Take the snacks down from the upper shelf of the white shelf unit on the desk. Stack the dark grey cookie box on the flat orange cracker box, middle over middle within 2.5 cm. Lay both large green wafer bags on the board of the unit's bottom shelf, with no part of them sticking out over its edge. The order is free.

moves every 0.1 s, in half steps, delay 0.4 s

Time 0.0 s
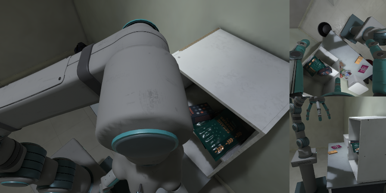C553 R499602270500600500426500567184t500394679i591553679m409553679e404579283

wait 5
Re504508499
hold
Rt500506500i495497500m505497500
R502504503499506496500t500512500i490494500m510494500
R506510506500514493500t500511500i490494500m510494500e484508498
R507514507502522489500t500509499i491495499m509495499e476510499
R509520511503528483500t500506500i491495500m509495500
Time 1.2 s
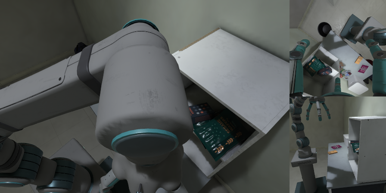C553 R499602270500600500426500567184t500395679i591553679m409553679e404580283

R510522512504532481500t500505500i491495500m510495500
R510522512505532482500t500506500i490494500m510494500
R510522512505532482500t500507500i490494500m510494500
R512524511507532481500t500508500i490494500m510494500
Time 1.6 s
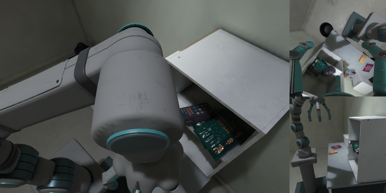C553 R500604271507600500436504576160t500409679i578545679m422545679e399582283

R512522511510532482500t500508500i490494500m510494500
R510522512510530482500t500508500i490494500m510494500
R510524512511530481500t500509500i490494500m510494500
R510524512512530482500t500509500i490494500m510494500
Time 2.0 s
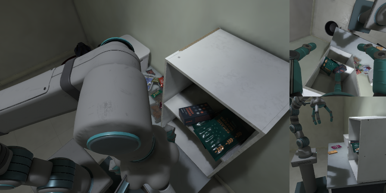C553 R503610274521598501458509590136t500417679i565538679m435538679e390584282

R510524512513530484500t500509500i489494500m510494500
R510522512515530483500t500511500i489494500m511494500
R510522512516530480500t500512500i489494500m511494500
R510524512517528482500t500512500i489494500m511494500
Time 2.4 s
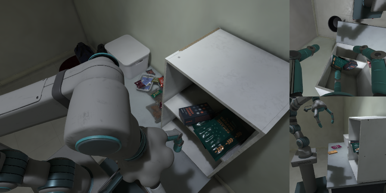C553 R506615277535594502482505598110t500428679i553531679m447530679e381587280

R510524512517528482500t500512500i489494500m511494500
R513524513518528483500t500512500i489494500m511494500
R512524511520526482500t500513500i494496500m506496500
R510524512521526481500t500513500i495497500m505497500
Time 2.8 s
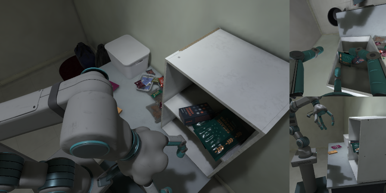C553 R509620280548588502505494600080t500443679i540523679m460523679e373591277

R510524512522526483500t500513500i496498500m504498500
R513526513523524485500t500503499i494497498m506497498
R513526513523522485500t500511495i483490492m517490492
R510526512525522483500t500505498i494496497m506496497
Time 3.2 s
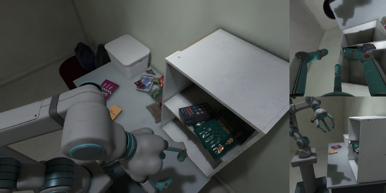C553 R513625282560580503524478594053t500459679i529517679m471517679e366595274

R510524512527522482500t500513496i489493494m512493494
R513526513528520484500t500498503i509505504m491505504
R513526513528520484500
R513526513528518484500i510506505
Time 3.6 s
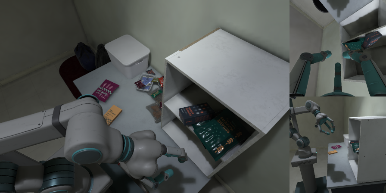C553 R516631285570572505537458583027t500471676i518510675m482510675e361600270

R512526514531516485500
R512528511532516486500m498501501
R512526511532514486500
R513526513533512488500
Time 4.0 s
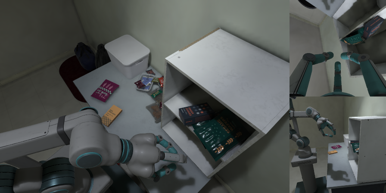C553 R519636288579561507543437565035t500471678i523513678m477513678e357604268

R513528513534510487500
R513528513536510489500
R513526513536508489500
R515526512535504491500
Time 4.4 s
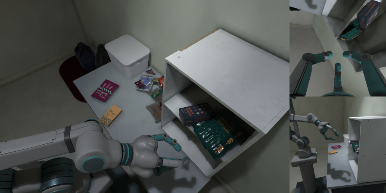C553 R522642291586550511542419542039t500470679i525515679m475515679e355608267

R515528512536502493500
R513526513536502493500
R508520509526500495500e519460511
R506512506515500497500e523442513
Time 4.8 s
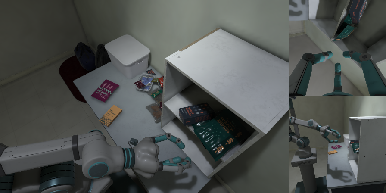C553 R526648294590539517537408515039t500470679i525515679m474515679e356611269

R507508503512500500500e523452513
R505508504512498500500
R505510504511498498500
R505510504511498498500
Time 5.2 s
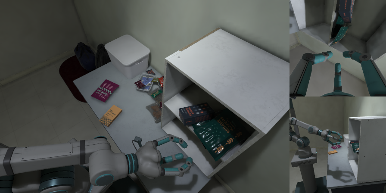C553 R528652297592530524533406494039t500470679i525515679m474515679e360603272

R507512507518498498500
R511520509529496500500
R515526512536494500500
R515528512536494500500
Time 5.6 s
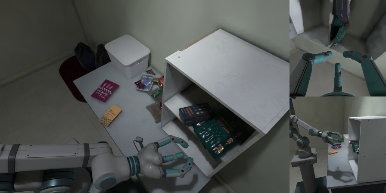C553 R530654298592527528532406486039t500470679i525515679m474515679e364597275

R514526510536494500500e573470519
R514524510535492503500e576476517
R511522509530492502500e564492513
R509516506523494502500e545500506
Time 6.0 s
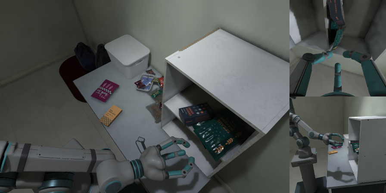C553 R532659300591521536533412466039t500470679i525515679m474515679e375591280

R505510504516496502500e528502503
hold
hold
hold
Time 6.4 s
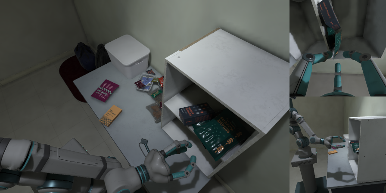C553 R535663303589512545537423447039t500470679i525515679m474515679e389588283

R500500500
R505502504504500502500
R513504508513498508500e509506499
R518504512520498516500e514506500
R522506515526498521500
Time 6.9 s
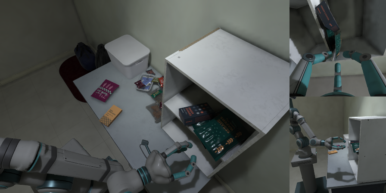C553 R535664303588511546538426444039t500470679i525515679m474515679e390589283

R523508516528498525500
R525508517528498525500
R528506520527498523500
R530508521525500524500
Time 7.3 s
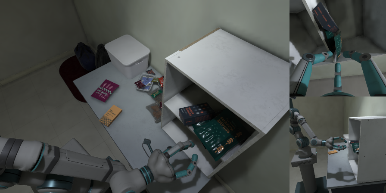C553 R538665305587513548545437437039t500470679i525515679m474515679e394589283

R534506523520500523500
R535502525511500517500
R533498521504500509500
R533496517499500506500
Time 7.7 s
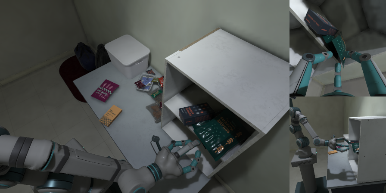C553 R544667310583518553555461426039t500470679i525515679m474515679e403587283

R532494512
R530492506498500501500
R528490503
R528490503
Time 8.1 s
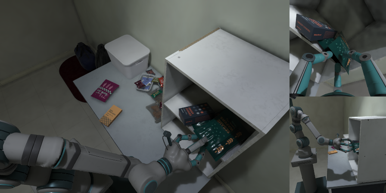C553 R552668315581523554559473424039t500470679i525515679m474515679e409586283

R521494503
hold
hold
hold
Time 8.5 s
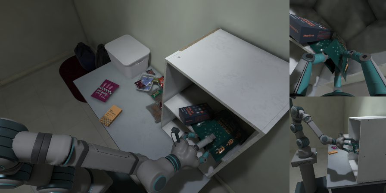C553 R558666316581524554559473424039t500470679i525515679m474515679e414586284

hold
hold
Rm500501500
Rt500505500i496497500m504498500
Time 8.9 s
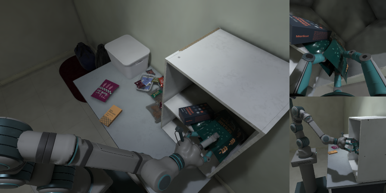C553 R560666316581524554559473424039t500470679i525515679m474515679e415586284

hold
Rt500505500i495497500m505497500
Rt500505500i495498500m505497500
Rt500505500i495498500m505497500
Rt500505500i495497500m505497500
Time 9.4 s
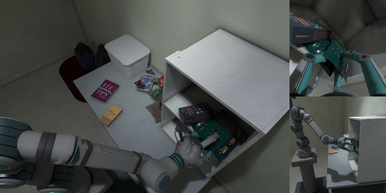C553 R560666317581524554559473424033t500474679i523513679m476514679e415586284

Rt500506500i495497500m505497500
Rt500506499i495497499m506497499
Rt500506499i494496499m506497499
Rt500506499i494496499m507496499
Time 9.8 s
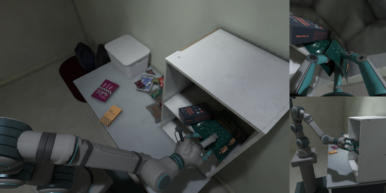C553 R560666317581524554559473424022t500480679i518511679m481511680e415586284

Rt500506500i494496499
Rt500506500i494496499m507496499
Rt500507499i493496498m508496498
Rt500508498i492495498m508496498
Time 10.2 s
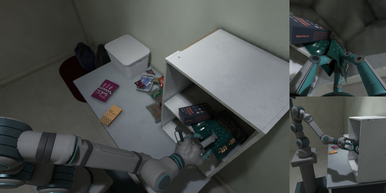C553 R560666317581524554559473424012t500485679i513508680m485508680e415586284

Rt500504498i496497498m505497498
Rt500509495i488493493m512493493
Rt500515492i481489488m518489488
Rt500520489i477486484m523486484
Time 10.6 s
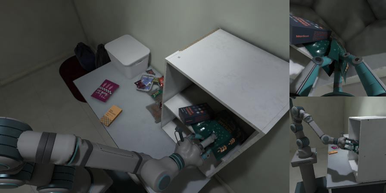C553 R560666317581524554559473424005t500489681i511507681m489506681e415586284

Rm522486484
Rt500518490
hold
hold
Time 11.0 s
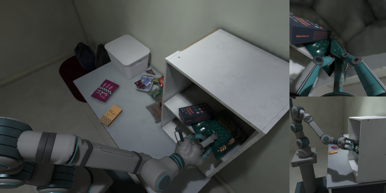C553 R560666316581524554559473424003t500490680i511507681m491507681e415586284

hold
hold
hold
hold
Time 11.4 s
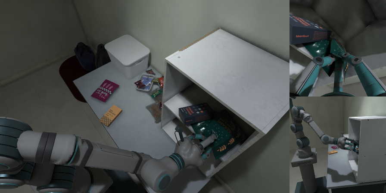C553 R560666316581524554559473424003t500490680i512506681m492507680e415586284

hold
hold
hold
hold
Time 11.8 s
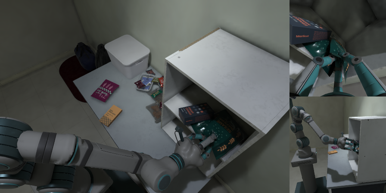C553 R560666317581524554559473424003t500489680i512506681m492507680e415586284

hold
hold
R498492497
R493482493m519486486
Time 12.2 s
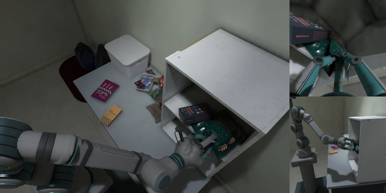C553 R560666317581524554559473424003t500489681i513505681m493507680e415586284

R487474492
R486472490
R490476492
R495488496
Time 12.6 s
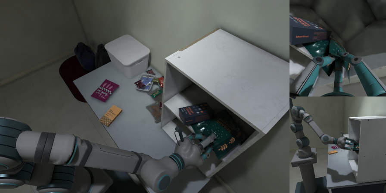C553 R560664316581524554559473424003t500488681i512505681m492506680e413586284

hold
hold
hold
Ri475488483
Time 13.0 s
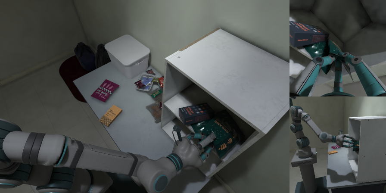C553 R558659314581524554559473424004t500489681i513505682m493508680e409585283

hold
Rt500521488
hold
hold
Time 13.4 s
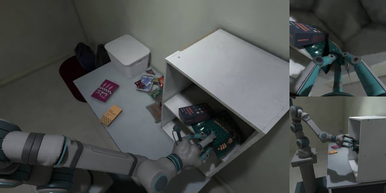C553 R558659314581524554559473424004t500487682i512504682m492505679e409585283

hold
hold
hold
R487486492497500495500
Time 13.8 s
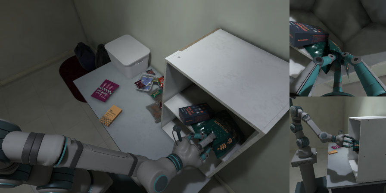C553 R558659314581524554559473424004t500487682i513504681m492505679e409585283

R475472483495498489500
R459454474493496483500
R448444465490496481500
R440438460488496479500
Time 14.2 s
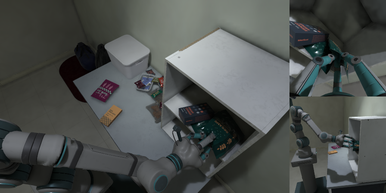C553 R556658314581524554559472424004t500487682i512504681m491505679e407585283

R435446456490496481500
R429462451491496487500
R427488447493498493500e440522540
R443530456e473518532
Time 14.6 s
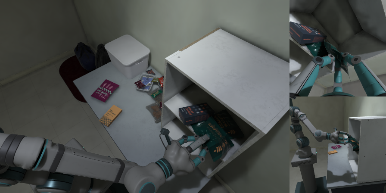C553 R545647306582516554556458428004t500487682i512504681m492506679e392586284

R465572473e515506512
R489596491e544502487
R508602504e562506474
R515604512499500498500e574508470
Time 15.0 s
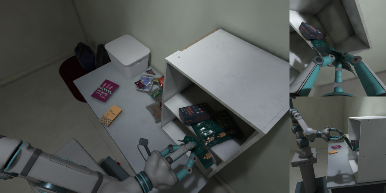C553 R531644296583513555553450431004t500488681i513504682m493507679e380590292

R516604513501500497500e586508470
R518602512
R518600512
R524596518502500499500
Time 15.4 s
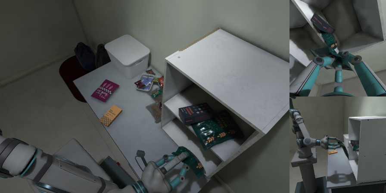C553 R531667296582513555553450432003t500490680i515502682m494507679e393591287

R535592527
R549580537501502497500
R561562549501502497500
R572540555502500499500
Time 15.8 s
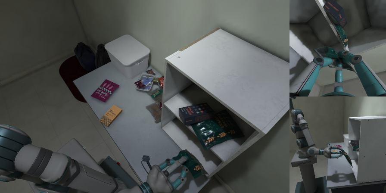C553 R535689299582511556553450431002t500491680i517502682m498506678e416595282

R580522560503500498500
R582508563502500496500
R583500565
R585496564501500497500
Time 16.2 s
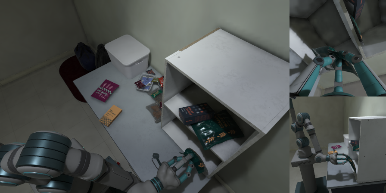C553 R549704309583509556552450431002t500491680i517501682m497505678e437604284

R585494564
R583496565502500499500
R585496564503500498500
R585494564
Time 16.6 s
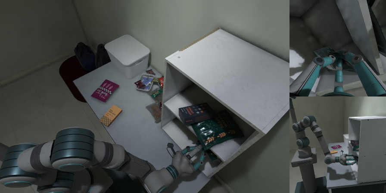C553 R567706323583506556551450430002t500492679i518501682m498506678e450611290

R583496565501500497500
R580502560t500515491
R566514550
R530530521499502506500
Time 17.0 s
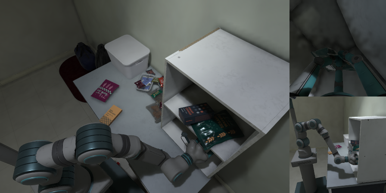C553 R585706338582504557551450430002t500493679i518501682m498507678e460619297

R493544493496500508500
R468546473492500510500
R456544466493500512500
R451542463493500512500
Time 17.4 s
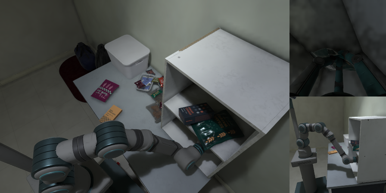C553 R598711347583505556551450430002t500494678i518501682m499508677e468628302

R449546459492500513500
R454548463490500514500
R460550469490500514500
R466556474488500515500
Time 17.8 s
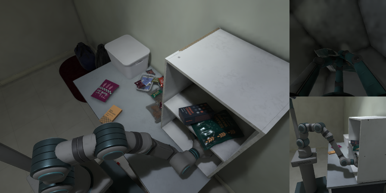C553 R589722340582515556555451433002t500494678i518501682m499508677e466626299

R472554480489500517500e496506493
R479548483491500515500m512485489
R484538487492500510500
R491522494496500505500
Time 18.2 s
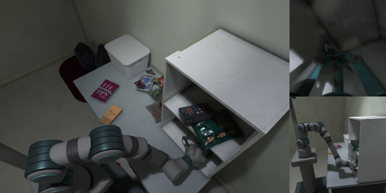C553 R580734333579528554560452437002t500494678i519500682m500508677e465624297

hold
R500500500498500501500
hold
hold
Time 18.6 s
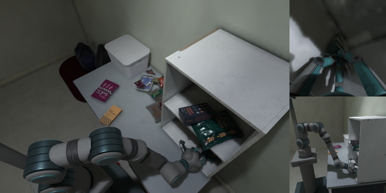C553 R576743330577537552564453439002t500493679i519498682m500507677e464626296

hold
hold
hold
hold
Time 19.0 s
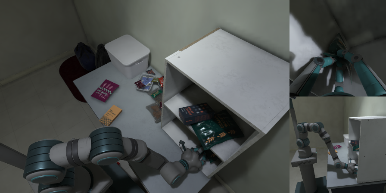C553 R576743330577538552564453439002t500493679i519497681m501508677e464626296

hold
hold
hold
hold
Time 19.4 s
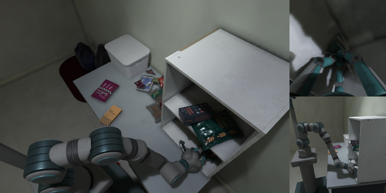C553 R576743330577538552564453439002t500494678i519498682m501508677e464625296

hold
hold
hold
hold
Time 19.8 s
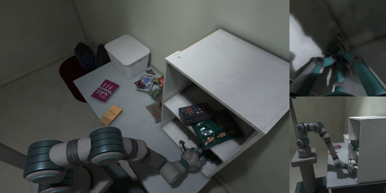C553 R576743330577538552564453439002t500494678i519499682m500508677e464625296

hold
hold
hold
hold
hold
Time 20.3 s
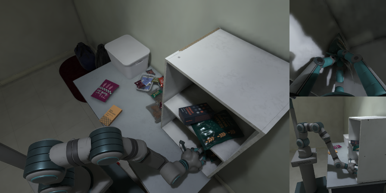C553 R576743330577538552564453439002t500495678i519498682m501509677e464625296

hold
hold
hold
hold
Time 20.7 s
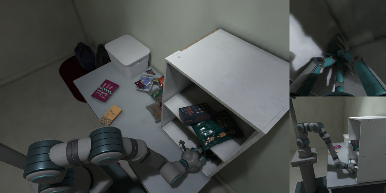C553 R576743330577538552564453439003t500495678i519497682m502510676e464626296

hold
hold
hold
hold
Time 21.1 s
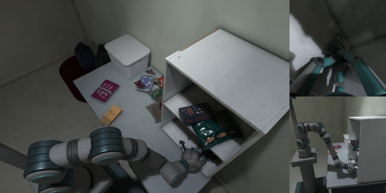C553 R576743330577538552564453439003t500495678i519498682m502510676e464626296

hold
hold
hold
hold
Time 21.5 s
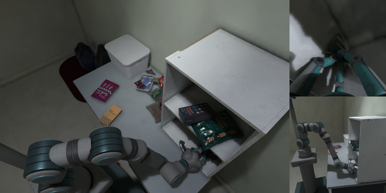C553 R576743330577538552564453439002t500495678i519498682m501509676e464625296

hold
hold
hold
hold
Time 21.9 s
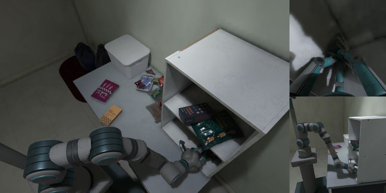C553 R576743330577538552564453439002t500496677i519497682m501509676e464626296

hold
hold
hold
hold
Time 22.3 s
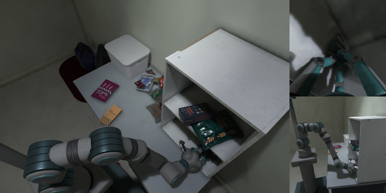C553 R576743330577538552564453439002t500496677i519496681m502509676e464626296

hold
hold
hold
hold
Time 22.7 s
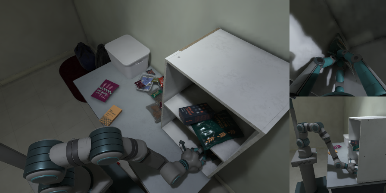C553 R576743330577538552564453439002t500495678i519497681m502509676e464625296

hold
hold
hold
hold
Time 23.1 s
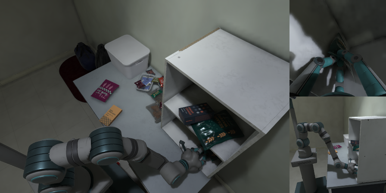C553 R576743330577538552564453439002t500495678i519497682m502509676e464625296

hold
hold
hold
hold
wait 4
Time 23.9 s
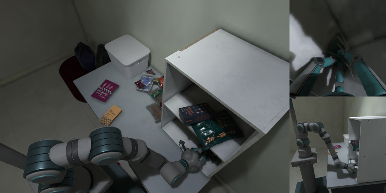C553 R576743330577538552564453439002t500495678i519498682m502509676e464625296

hold
hold
hold
hold
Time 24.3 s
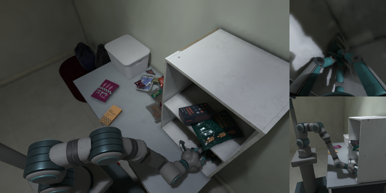C553 R576743330577538552564453439002t500495678i519498682m501509676e464625296

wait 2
Rt500495500i500509501m492496501
hold
Rt500495500m492496501
Rt500495500i501508500m494499500
Rt500495500i502506500m495500500
Rt500495500i503505500m495501500
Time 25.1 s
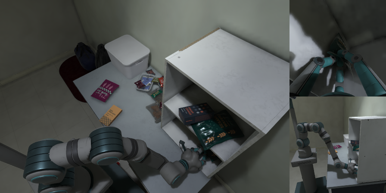C553 R576743330577538552564453439003t500492678i519502682m498507677e464625296

Rt500494500i504503500m496502500
Rt500494499i502501499m496503500
Rt500494499i500500499m496503500
Rt500494499i499499498m496503500
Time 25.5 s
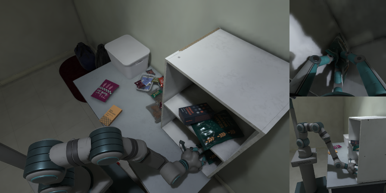C553 R576743330577538552564453439013t500485678i520511683m491505677e464625296

Rt500492501i498499498m496503500
Rt500491502i498499498m496502500
Rt500490502m496502500
Rt500491501i499499499m495503500
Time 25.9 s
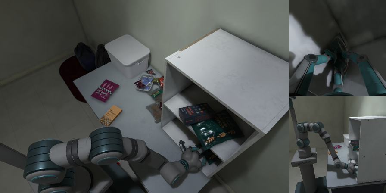C553 R576743330577538552564453439023t500477677i522513682m486508677e464625296

Rt500491501m495503501
R495498496t500490501m494504502
R481494486t500490501m494504502
R466492474t500490500m494504501
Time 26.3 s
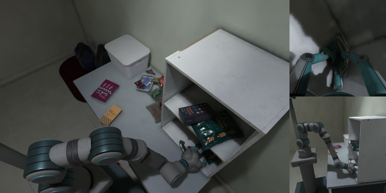C553 R576743330577538552564453439032t500466679i519511679m481510677e464625296

R452488467500502500500t500491500m494504501
R443478468500504500500t500491500m494504501
R435458474498512497500t500490500m494504501
R429442480495518496500t500490500m494504501
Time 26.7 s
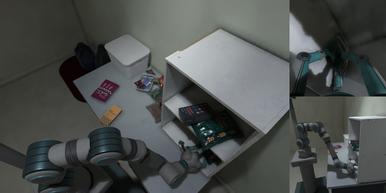C553 R573742328577538552564453439045t500455680i519511679m474515678e462623295

R426432489495522496500t500490499m494504500
R426426494494526494500t500490499m494503500e405432508
R427422495492526496500m493503500e401432498
R431418497493522497500m493504501
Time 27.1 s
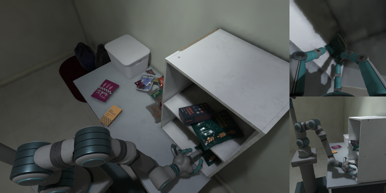C553 R560735321581537546559452436059t500442680i519511679m467519680e449612294

R442412502493518497500m493504501
R452408508493514497500m493504500
R461402514493512497500m494504500
R469398515494508499500m494504500
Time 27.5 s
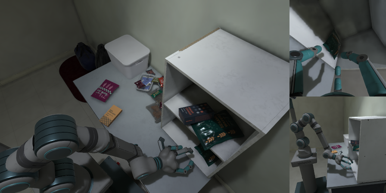C553 R544719319589536529545446429072t500431679i519511679m459523680e427598293

R477396520494504499500m494504499
R484396523m494503499
R487394523496500501500m494503499
R487392523494500499500m493504499
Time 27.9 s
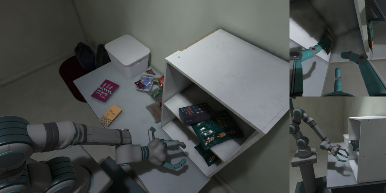C553 R533698320592535518536442427079t500431679i519511679m451528680e406588282

R487392523496500498500
R490396525494500499500
R502400532
R513418534497498499500
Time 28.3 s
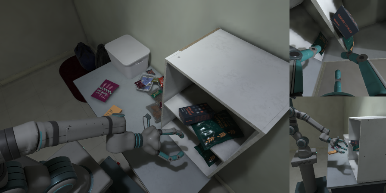C553 R529675324593534515534439429084t500431679i519511679m444532679e390585271

R525452534
R530484528
R520496516
hold
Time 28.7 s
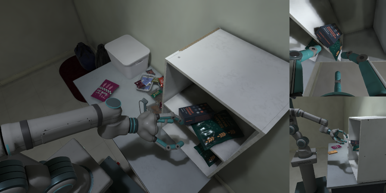C553 R528653330593534513533436431087t500431679i519511679m440535679e383585267

hold
hold
R512500511499498506500
R526502521497496509500
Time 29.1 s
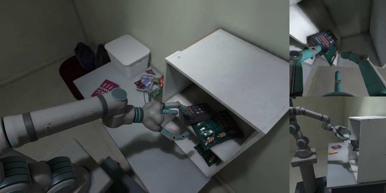C553 R533650334593534513533435431087t500431679i519511679m440535679e388583270

R539504530497494514500
R546504534497492517500
R548500536495492515500
R546502537497492514500
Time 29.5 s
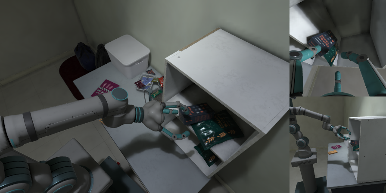C553 R535650336592536514536436432087t500431679i519511679m440535679e390582272

R545504535497492514500
R544510534497492514500
R541524530498492511500
R531534522498494508500
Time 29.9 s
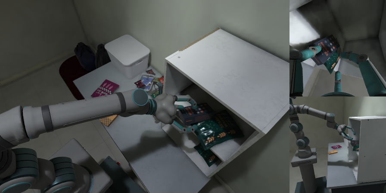C553 R544651344586548517546438436087t500431679i519511679m440535679e401579280

R517540515
R508540509
R506536506
R504524502
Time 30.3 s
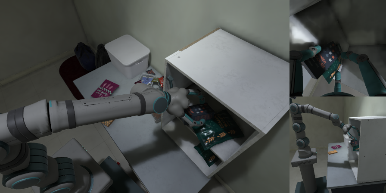C553 R554655351580556520556442440087t500431679i519511679m440535679e413579285

hold
hold
Rt500504500i497499500m504498500
Rt500508500i494497497m505497500
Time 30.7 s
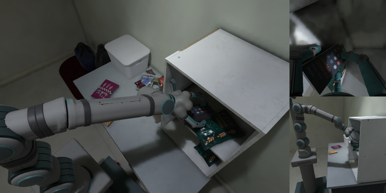C553 R556663352579557520557443441087t500431679i519511679m440535679e417580287

Rt500508500i494497497m504498501
Rt500507500i494497497m503498501
Rt500506501i495497498m503498501
Rt500506500i496497498m504497500
Rt500506500i496497498m504497500
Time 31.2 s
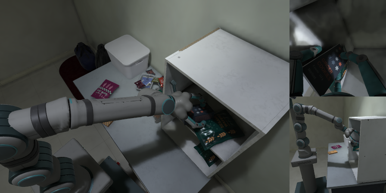C553 R556664353580557520556443441078t500436679i515509677m443533679e417580287

Rt500507500i496497498m504498500
Rt500506500i496498498m504498500
Rt500506500i496498498m504498500
Rt500507500i496498498m504498501
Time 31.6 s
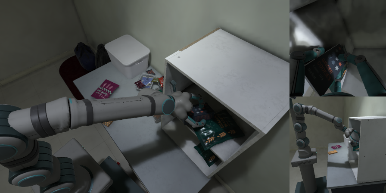C553 R556664352580557520556443441065t500444679i510505675m447530680e417580287

Rt500507500i496498498
Rt500507499i496498498m504497500
Rt500508499i496498498m505495499
Rt500508499i496498498
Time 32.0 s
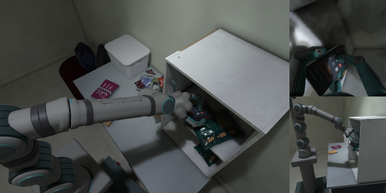C553 R556664353579557520556443441056t500450680i505503672m450530680e417580287

Ri496498498
hold
hold
hold
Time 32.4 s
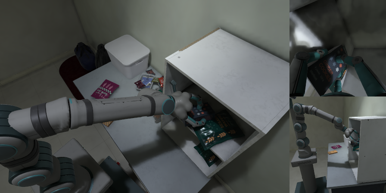C553 R556664353580557520556443441050t500455680i501501671m450530681e417580287

hold
hold
R496494498503500501500
R491478494507504503500m506497500
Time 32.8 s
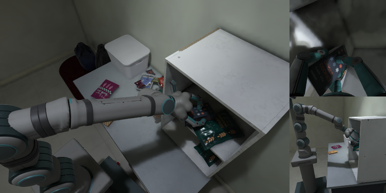C553 R556664353580557520556443441049t500456680i500501671m450529681e417580287

R489462491511508502500
R487458492514510503500
R488468493509508503500m506496499
R494482494504504502500m506496499
hold
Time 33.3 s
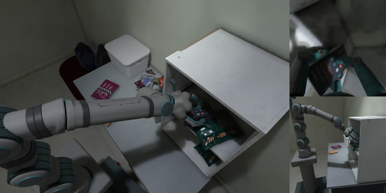C553 R554659351580557521555446436048t500457680i500501671m450529681e414579286

Rm507496499
hold
Ri498498498
hold
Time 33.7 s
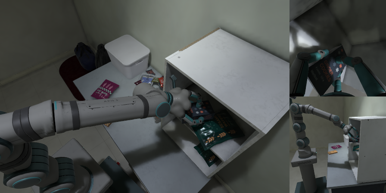C553 R553655350579557520554450432047t500457680i500501671m451528681e410579284

hold
hold
hold
hold
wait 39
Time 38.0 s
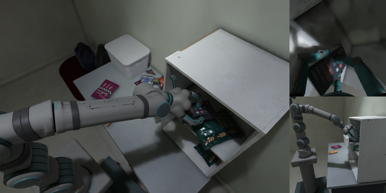C553 R553655350579557520554450432047t500457680i500500670m451528681e410579284

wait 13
R483498489503502498500
R465498475505504497500
R446498459506508494500
R431500447507510493500
R421496442509512492500
R417498440509512492500
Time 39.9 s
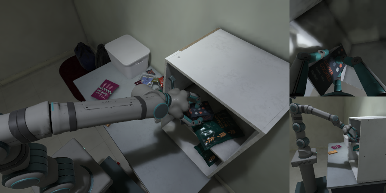C553 R549655348581556521552451430047t500457680i499500670m452528681e406579283

R414500442506510491500
R410506451507508493500
R407514480507504493500
R407526508506498494500
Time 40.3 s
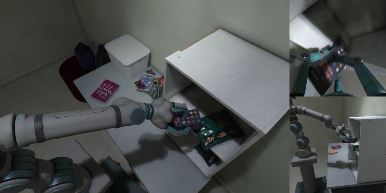C553 R532654335586548518543453423047t500457680i499500670m452528681e385582274

R419534537503490498500
R430540558502486499500e525522433
R436542571502484499500e546520443
R440542576501482502500e552522456
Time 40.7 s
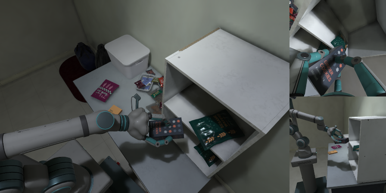C553 R512657330589541519538454420047t500457680i499500670m452528681e368592260

R440542573501480502500
R441544570501480502500
R440546568501480502500
R439544567501478502500
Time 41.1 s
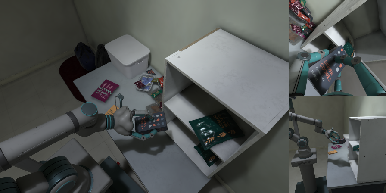C553 R497666345586540530547455424047t500457680i499500670m452528681e376597247

R436546563499476503500
R434548560499476503500
R433550558499476506500e541502519
R434550556497476507500e535498527
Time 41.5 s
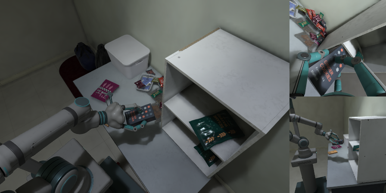C553 R484676361581541543558456432047t500457680i499500670m452528681e390597245

R433550554497474507500e532492534
R431552552497472507500
R430552551497472507500
R431552548494472506500
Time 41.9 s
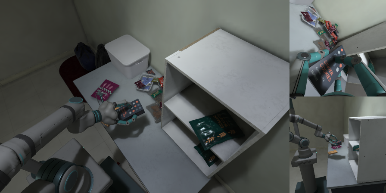C553 R468687374571544556571457444047t500457680i499500670m452528681e400597250

R430554546494472506500
R430554546494472506500
R432554545493472507500
R435554543493472507500e504518543
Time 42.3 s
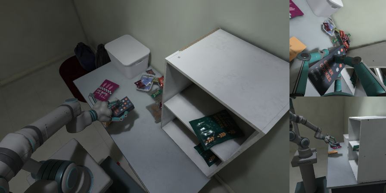C553 R452699386556548567582459461047t500457680i499500670m452528681e406596260

R447556535496478505500
R462560525498484504500
R478558514497488502500
R490552507
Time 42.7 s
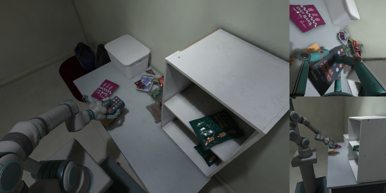C553 R436712397539554574590461480047t500457680i499500670m452528681e408598271

R498548504
R500546500
R502542499
R502534499
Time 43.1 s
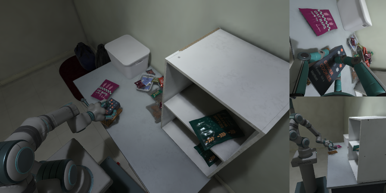C553 R430725401533556576592462489047t500457680i499500670m452528681e408604280

R499520498
R499506498
hold
hold
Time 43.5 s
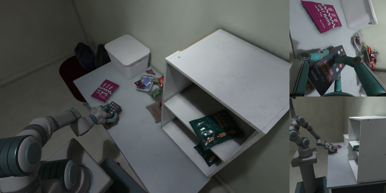C553 R430735401532556576592463489047t500457680i499500670m452528681e407610285

hold
Rm506495499
hold
hold
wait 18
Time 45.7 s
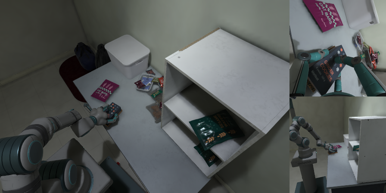C553 R430736401532556576592463489046t500457680i499500670m453528681e407610285

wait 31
Rt500498499i533519509m510493497
Rt500484498i564537506m500498497
Rt500469497i563536504m488505497
Rt500467497i536521500m481509497
Rt500486500i511506500m485508499
Rt500500501i500500501m494504500
Rt500506502m499501501
hold
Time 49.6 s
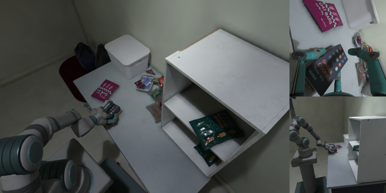C553 R430736401532556576592463489109t500433678i558534678m448530679e407610285

hold
R498482494t500509499i492495500m509495500
R497460488t500511499i489494500m511494500
R495436482t500511500i489494500m511494500
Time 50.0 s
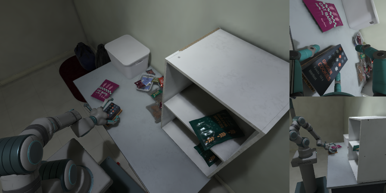C553 R430736401532556576592462489124t500428679i562536679m438535678e407610285

R498420472502500499500t500512500i490494500m511494500
R521422462508504497500t500511500i490494500m510494500
R547436455511510495500t500507500i494497500m505497500
R566450452513514491500i495497499m504498499
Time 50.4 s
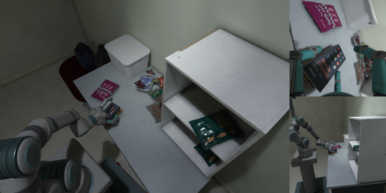C553 R429730399532556576592462489105t500438678i554531679m446531679e408605279

R580462450517516489500t500504500i496498500m504498500
R583468448518516488500t500502500i497498500m503498500
R583468448518516488500t500506499i493496499m507496499
R583468448516516487500t500501500i498499500m501499500e475518459
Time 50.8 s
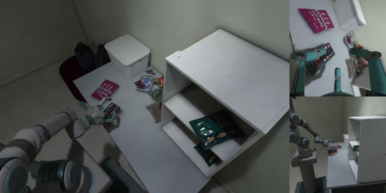C553 R436714390537550578590461483082t500449679i544526679m456525679e409602260

R583470448516516487500t500505499i495497499m505497499e473500484
R583470448516518487500t500499501i502501501m498502501e467502490
R583470448514518488500e464496504
R582470446509518489500i503502501m497502501e464478526
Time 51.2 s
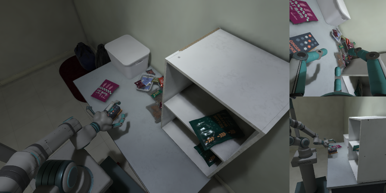C553 R454706379549536579584457468070t500454678i539522678m461522678e404608246

R581472444506518491500e467468541
R582472443507516493500e464478540
R582472443506516494500e463490539
R581476442502518496500
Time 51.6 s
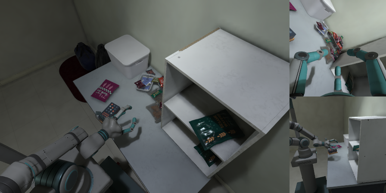C553 R473699367560524576576455454072t500454679i539523679m461523679e395607246

R580476440501518497500
R580476440497518499500
R581476437496518501500
R582478436495518503500
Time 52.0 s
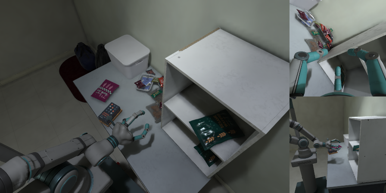C553 R491693354569519570569453444073t500454679i540523679m460523679e386604254

R580480436494516506500
R580478436494516506500
R580478436494518506500
R576480438494518506500
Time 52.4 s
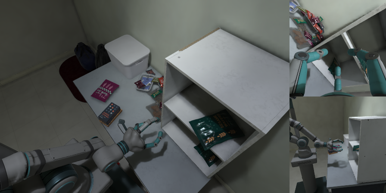C553 R509688341577521561562452438073t500454679i540523679m460523679e381603265

R571482441494516506500
R557486453496512505500
R540488466497508502500
R520494482498506501500
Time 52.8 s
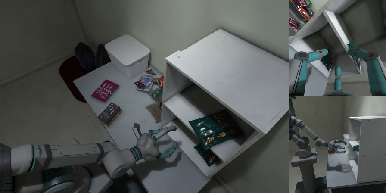C553 R526683326582527550557453433073t500454679i540523679m460523679e385599275

hold
R500500500
hold
R504500502
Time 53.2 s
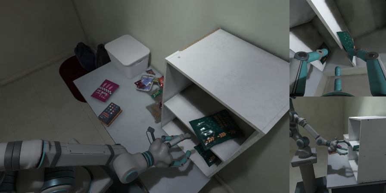C553 R537680317585531543553452430073t500454679i540523679m460523679e390596278

R517500508
R534500516500498500500
R553500525
R566500531
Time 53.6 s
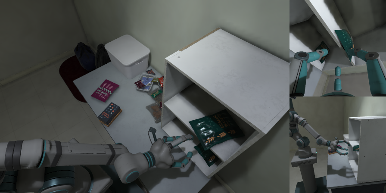C553 R538681317585531543553452430073t500454679i540523679m460523679e390596278

R570500533
R568500534500498500500
R560508530
R548518521
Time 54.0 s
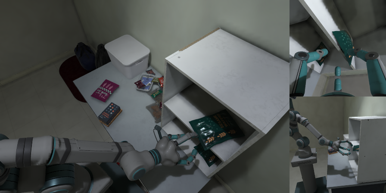C553 R547681321584531543554452430073t500453679i540523679m460523679e403596282

R523524509
R500526500
R482520490
R467510483
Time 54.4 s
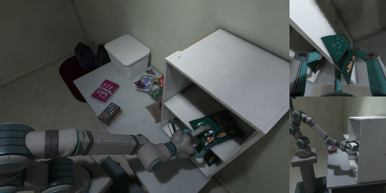C553 R561682328584531544554452431073t500454679i540523679m460523679e417597286

R461504480i495497499
R460504479i494496498
R461504478i493496498
R462502479i492495498
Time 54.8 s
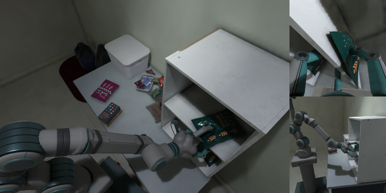C553 R560686328584531544554452431077t500453679i545526680m460523679e416597286

R467494483i492495498
R474484486i492495498
R483476492i493496498
R492472496
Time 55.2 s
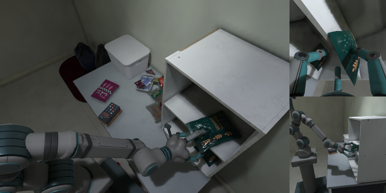C553 R552686323584531544554452431076t500453679i544525680m460523679e409596284

R496480498
R499494498i503502501
Ri504503501
hold
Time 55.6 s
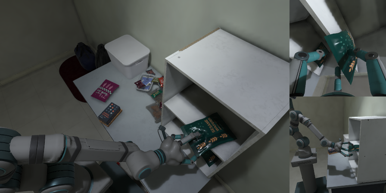C553 R547682321584531544554452431071t500453679i537521678m460523679e402595282

Rt500506500i497498501m504497500
R498498504i497498501
R496496505500502500500t500506500i496498500m504497500
R498496504500504500500t500506500i495497500m504498500
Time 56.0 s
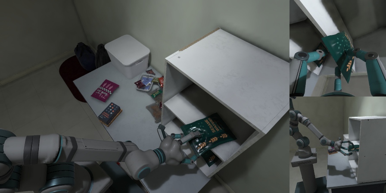C553 R547681321584531544554452431072t500453679i539523678m460523679e401595281

R498496504t500506500i495497500m504498500
R496496505500502500500t500506500i496497500m504498500
R495496503500504500500t500506500i495497500m504498500
R495496503500504500500t500505500i495497500m504498500
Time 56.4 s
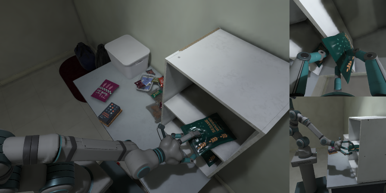C553 R547680321585531543553452430062t500460679i536521679m464520679e400595281

R496496505500504500500t500506500i495497500m504498500
R498496504t500505500i495497500m504498500
R498496504500502500500t500505500i495497500m504497500e489508495
R497496502500504500500t500506500i495497500m504497500e491508494
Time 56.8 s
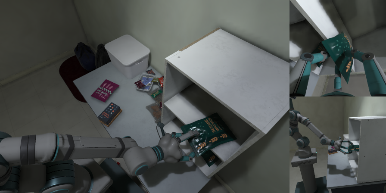C553 R546679322586531541552452429048t500468679i530517679m469518679e398595280

R498496501t500506500i495497500m504497500
R498496501500502500500t500506500i495497500m505498500
R500496500500504500500t500506500i494497500m505498500
R500496500t500506500i494497499m505498500
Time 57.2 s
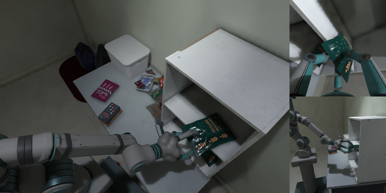C553 R545678323587531539550452428036t500475679i524514679m473515679e396597279

R500496500500504500500t500506500i494496499m505497500
R500496500t500506499i494496499m505497500
R500496500500502500500t500507499i494496499m505497499
Rt500506499i494496499m505497499
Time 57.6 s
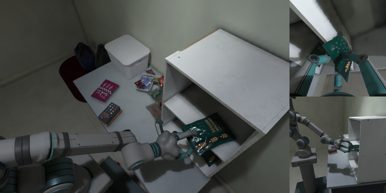C553 R545678323588531537548452426023t500482679i519511680m479512679e396596278

Rt500506500i493496499m505497500
Rt500506499i493495498
Rt500507499i496497498m505497500
R501500502t500503498m506497499
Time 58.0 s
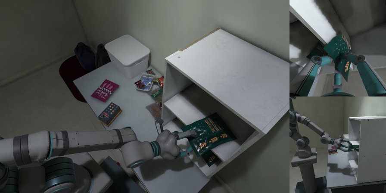C553 R545677323588530535546452425011t500489679i514509680m484509679e396596278

Rm506497499
Rm506497499
Rt500502499m506497499
Rm506497499
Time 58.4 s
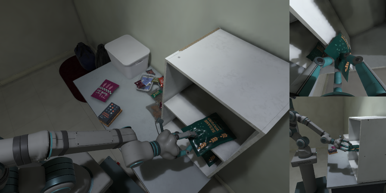C553 R545677323588531535546452425005t500493681i513509682m488506680e396596278

R500498500i495497497m504498498
R495488496t500508495i488492493m510495493
R490476492t500514492i481488488m517491488
R488470489t500518490i477485485m521488485
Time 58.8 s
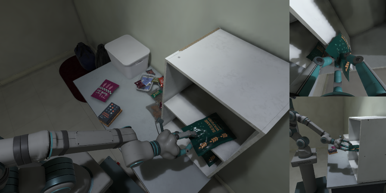C553 R545677323588531535546452425003t500491680i513508681m492504680e396596278

R488472489
R491484494
hold
hold
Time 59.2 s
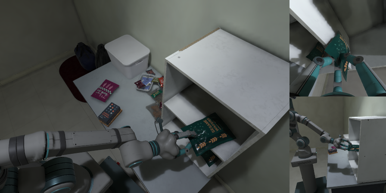C553 R544674322588531535546452425001t500491680i512509681m493503680e391596276

hold
hold
hold
hold
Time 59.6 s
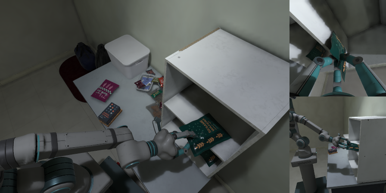C553 R542671321588531535546452425001t500491680i510509680m492502680e389596275

hold
hold
Ri478486484
hold
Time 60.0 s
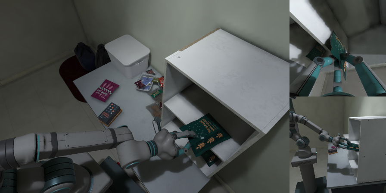C553 R542671321588531535546452425001t500491680i513508681m493503680e389596275

Rm522490485
hold
hold
hold
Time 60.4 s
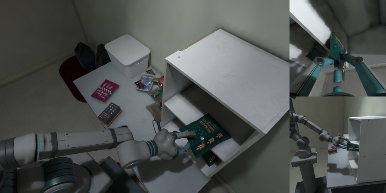C553 R542671321588531535546452425001t500492680i511509681m492502680e389596275

hold
hold
hold
hold
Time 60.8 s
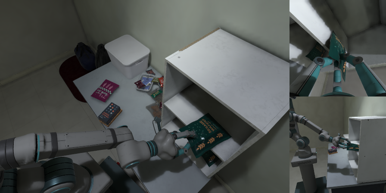C553 R542671321588531535546452425001t500492680i511510681m492502680e389596275

hold
hold
hold
hold
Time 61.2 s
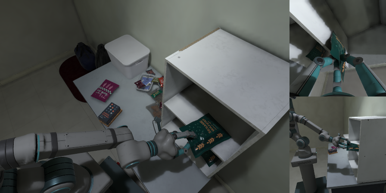C553 R542671321588531535546452425001t500492680i509511680m491502680e389596275

hold
hold
hold
hold
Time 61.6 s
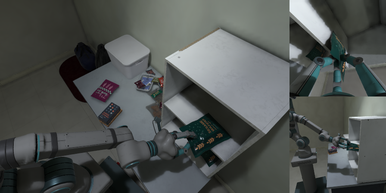C553 R542671321588531535546452425001t500492680i508512680m491502680e389596275

hold
hold
hold
hold
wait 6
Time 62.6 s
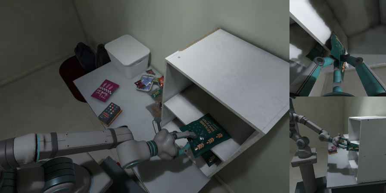C553 R542671321588531535546452425001t500492680i507512680m491502680e389596275

hold
hold
hold
hold
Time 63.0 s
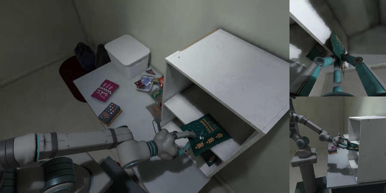C553 R542671321588531535546452425001t500492680i510510680m491502680e389596275

hold
hold
hold
hold
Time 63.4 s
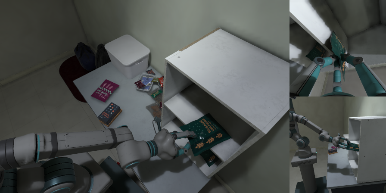C553 R542671321588531535546452425001t500492680i509510680m491502680e389596275

hold
hold
R495480496501502497500
R490458492503502493500
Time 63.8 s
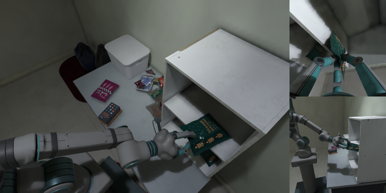C553 R542671321588531535546452425001t500492680i509510680m491502680e389596275

R486436490504502488500
R480422484506504484500
R472414483506504484500
R463418481506504484500
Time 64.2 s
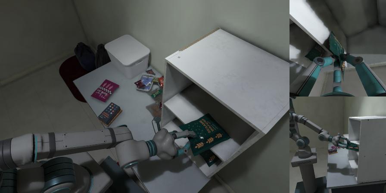C553 R541666320590528535544452424001t500492680i512508680m491502680e386597274

R444444480
R426482482502500496500
R433532496501496497500
R453574512500490500500
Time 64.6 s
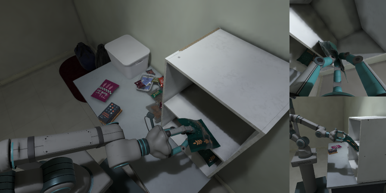C553 R535648316593515533536451421001t500492680i513507681m492503680e373600268

R471594521500486500500
R481598529500484500500
R485598532500482500500
R485594532501482497500e559478535
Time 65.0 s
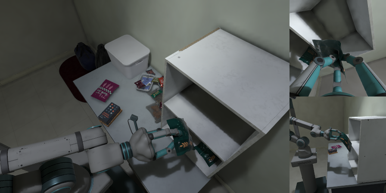C553 R521653315592513536538450422001t500492680i509510680m491502680e360608260

R485588532501484497500e570472540
R487582528502484499500e574480543
R494574528502486499500e583484546
R501568531502488499500e594486548
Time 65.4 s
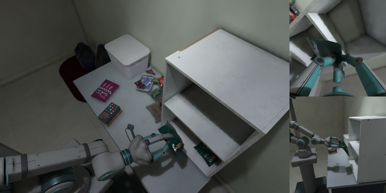C553 R517674322587513547547450427001t500492680i508511680m490501680e369608264

R508562533501488497500e595498545
R522558541502488496500
R540556553503490498500
R558546562502492499500
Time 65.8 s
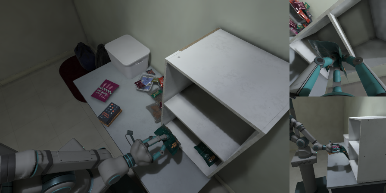C553 R516692329582512556554450432001t500492680i508510679m490501681e387604273

R572526565501494497500
R579510565501498497500
R582502563502500499500
R585498564503500498500
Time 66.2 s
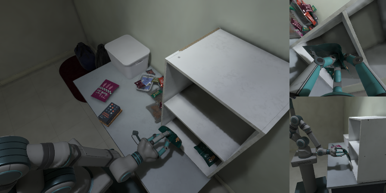C553 R524704341577509563558450435001t500493679i511509681m491503681e409609284

R585498564e554536534
R585498564501500497500
R586496561501500497500
R583498560502500499500
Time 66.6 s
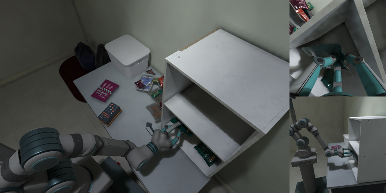C553 R542706355577506564558450435001t500494679i512509681m491504681e424617293

R580496560502500499500
R576498558
R574506554
R559518542
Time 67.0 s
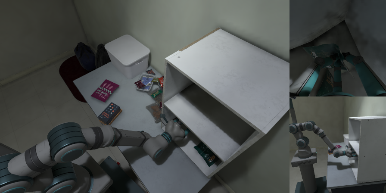C553 R560706369576504565558450435001t500494679i514508682m492504681e437625301

R522534515496500505500e529512519
R486546490491500508500e509492506
R467546472492502510500
R457546464492502510500
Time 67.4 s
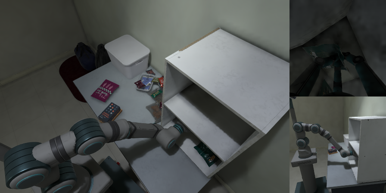C553 R576709381576503565558450435001t500494679i514508682m492504681e448634308

R451544463491500511500
R451546463489500512500e492472491
R455548465489500512500e497476495
R460552469490500514500
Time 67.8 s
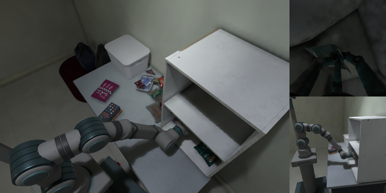C553 R569720376576513564561450438001t500494679i515507682m492505681e447632308

R467554476488500515500
R473554482487500513500
R478550485489500512500
R485538488492500510500
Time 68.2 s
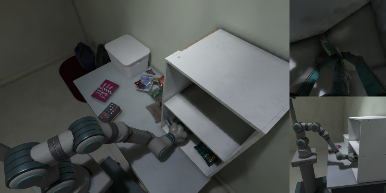C553 R559732368574525562565452442001t500494679i515508682m492505681e446627306

R493516493
hold
R500500500
hold
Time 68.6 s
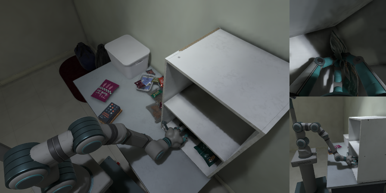C553 R554743364571537560570453446001t500494679i512510681m492505681e446628306

hold
hold
hold
hold
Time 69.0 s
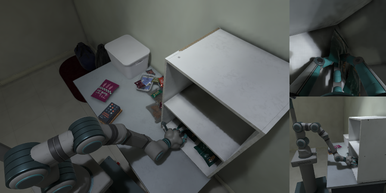C553 R554744364571537560570453446001t500492680i510510680m491503680e446628306

hold
hold
hold
hold
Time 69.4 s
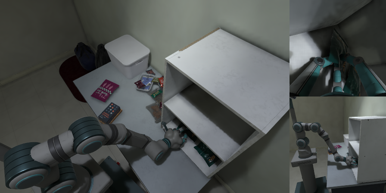C553 R554744364571537560570453446001t500492680i510510680m491503680e446628306

hold
hold
hold
hold
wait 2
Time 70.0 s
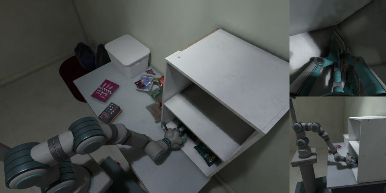C553 R554743364571537560570453446001t500492680i510509680m491503680e446628306

hold
hold
hold
Rt500516490i480486486m521490485
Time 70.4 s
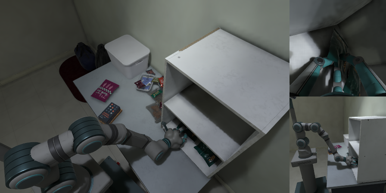C553 R554743364571537560570453446001t500492680i511509680m492503680e446628306

Rt500505494i490491491m510496491
Rt500486498i507501497m491507498
Rt500480500i518508499m480514499
Rt500476501i520511501m477516501
Ri514508501m480513500
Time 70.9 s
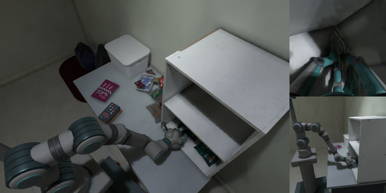C553 R554743364571537560570453446001t500491680i511509680m492503680e446628306

Rm487509500
Rt500498500i501500500m490505500
Rm492503501
Rt500506498i494497498m501497500
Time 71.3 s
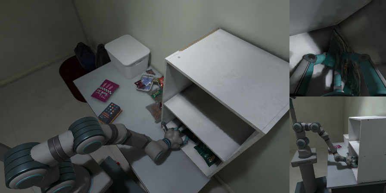C553 R554743364571537560570453446043t500469679i528516679m474516678e446628306

Rt500511496i488493495m510492497
Rt500514494i483491492m516488494
R496500498t500511496i487493494m514490494
R485496488t500504500i496498499m506496499
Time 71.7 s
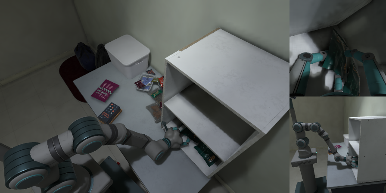C553 R554743364571537560570453446053t500465679i530517679m467522677e446628306

R471494478t500499502i503501503m498501502
R462492472t500497503i505503504m495503504
R456488466t500497502i505503503m495503503
R449480459t500498502i504502503m496502503
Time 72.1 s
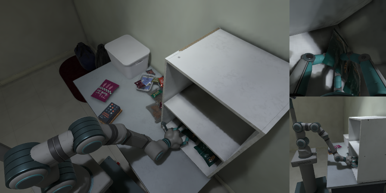C553 R553743363571537560570453446019t500480673i514508671m482511672e445627306

R441470455t500498501i503502502m497502502
R438462453t500489502i510506503m494504502
R434456450
R434454450m496502501
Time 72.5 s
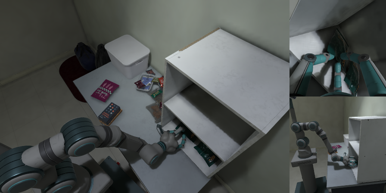C553 R544741356571537560570454446028t500477677i519511675m477513676e439621301

R439458454
R452468464
R467478476i501500500e457482475
R485488488
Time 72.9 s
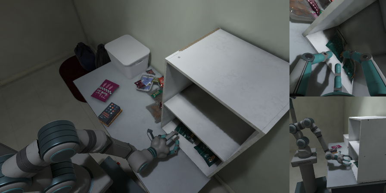C553 R529732345571537560570453446046t500467679i528516679m471517678e426611293

hold
hold
hold
hold
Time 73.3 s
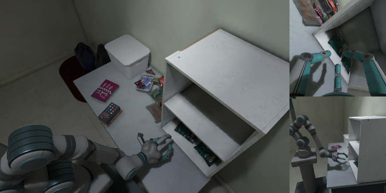C553 R520726338571537560570453446049t500465679i530517679m470517679e417606288

hold
hold
hold
hold
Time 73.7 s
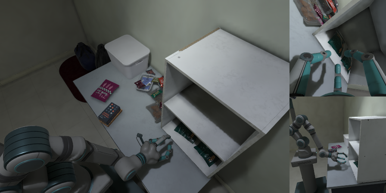C553 R520726338571537560570453446049t500465679i530517679m470517679e417606288

hold
hold
hold
hold
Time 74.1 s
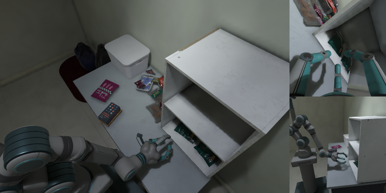C553 R520726338571537560570453446049t500465679i530517679m470517679e417606288

done
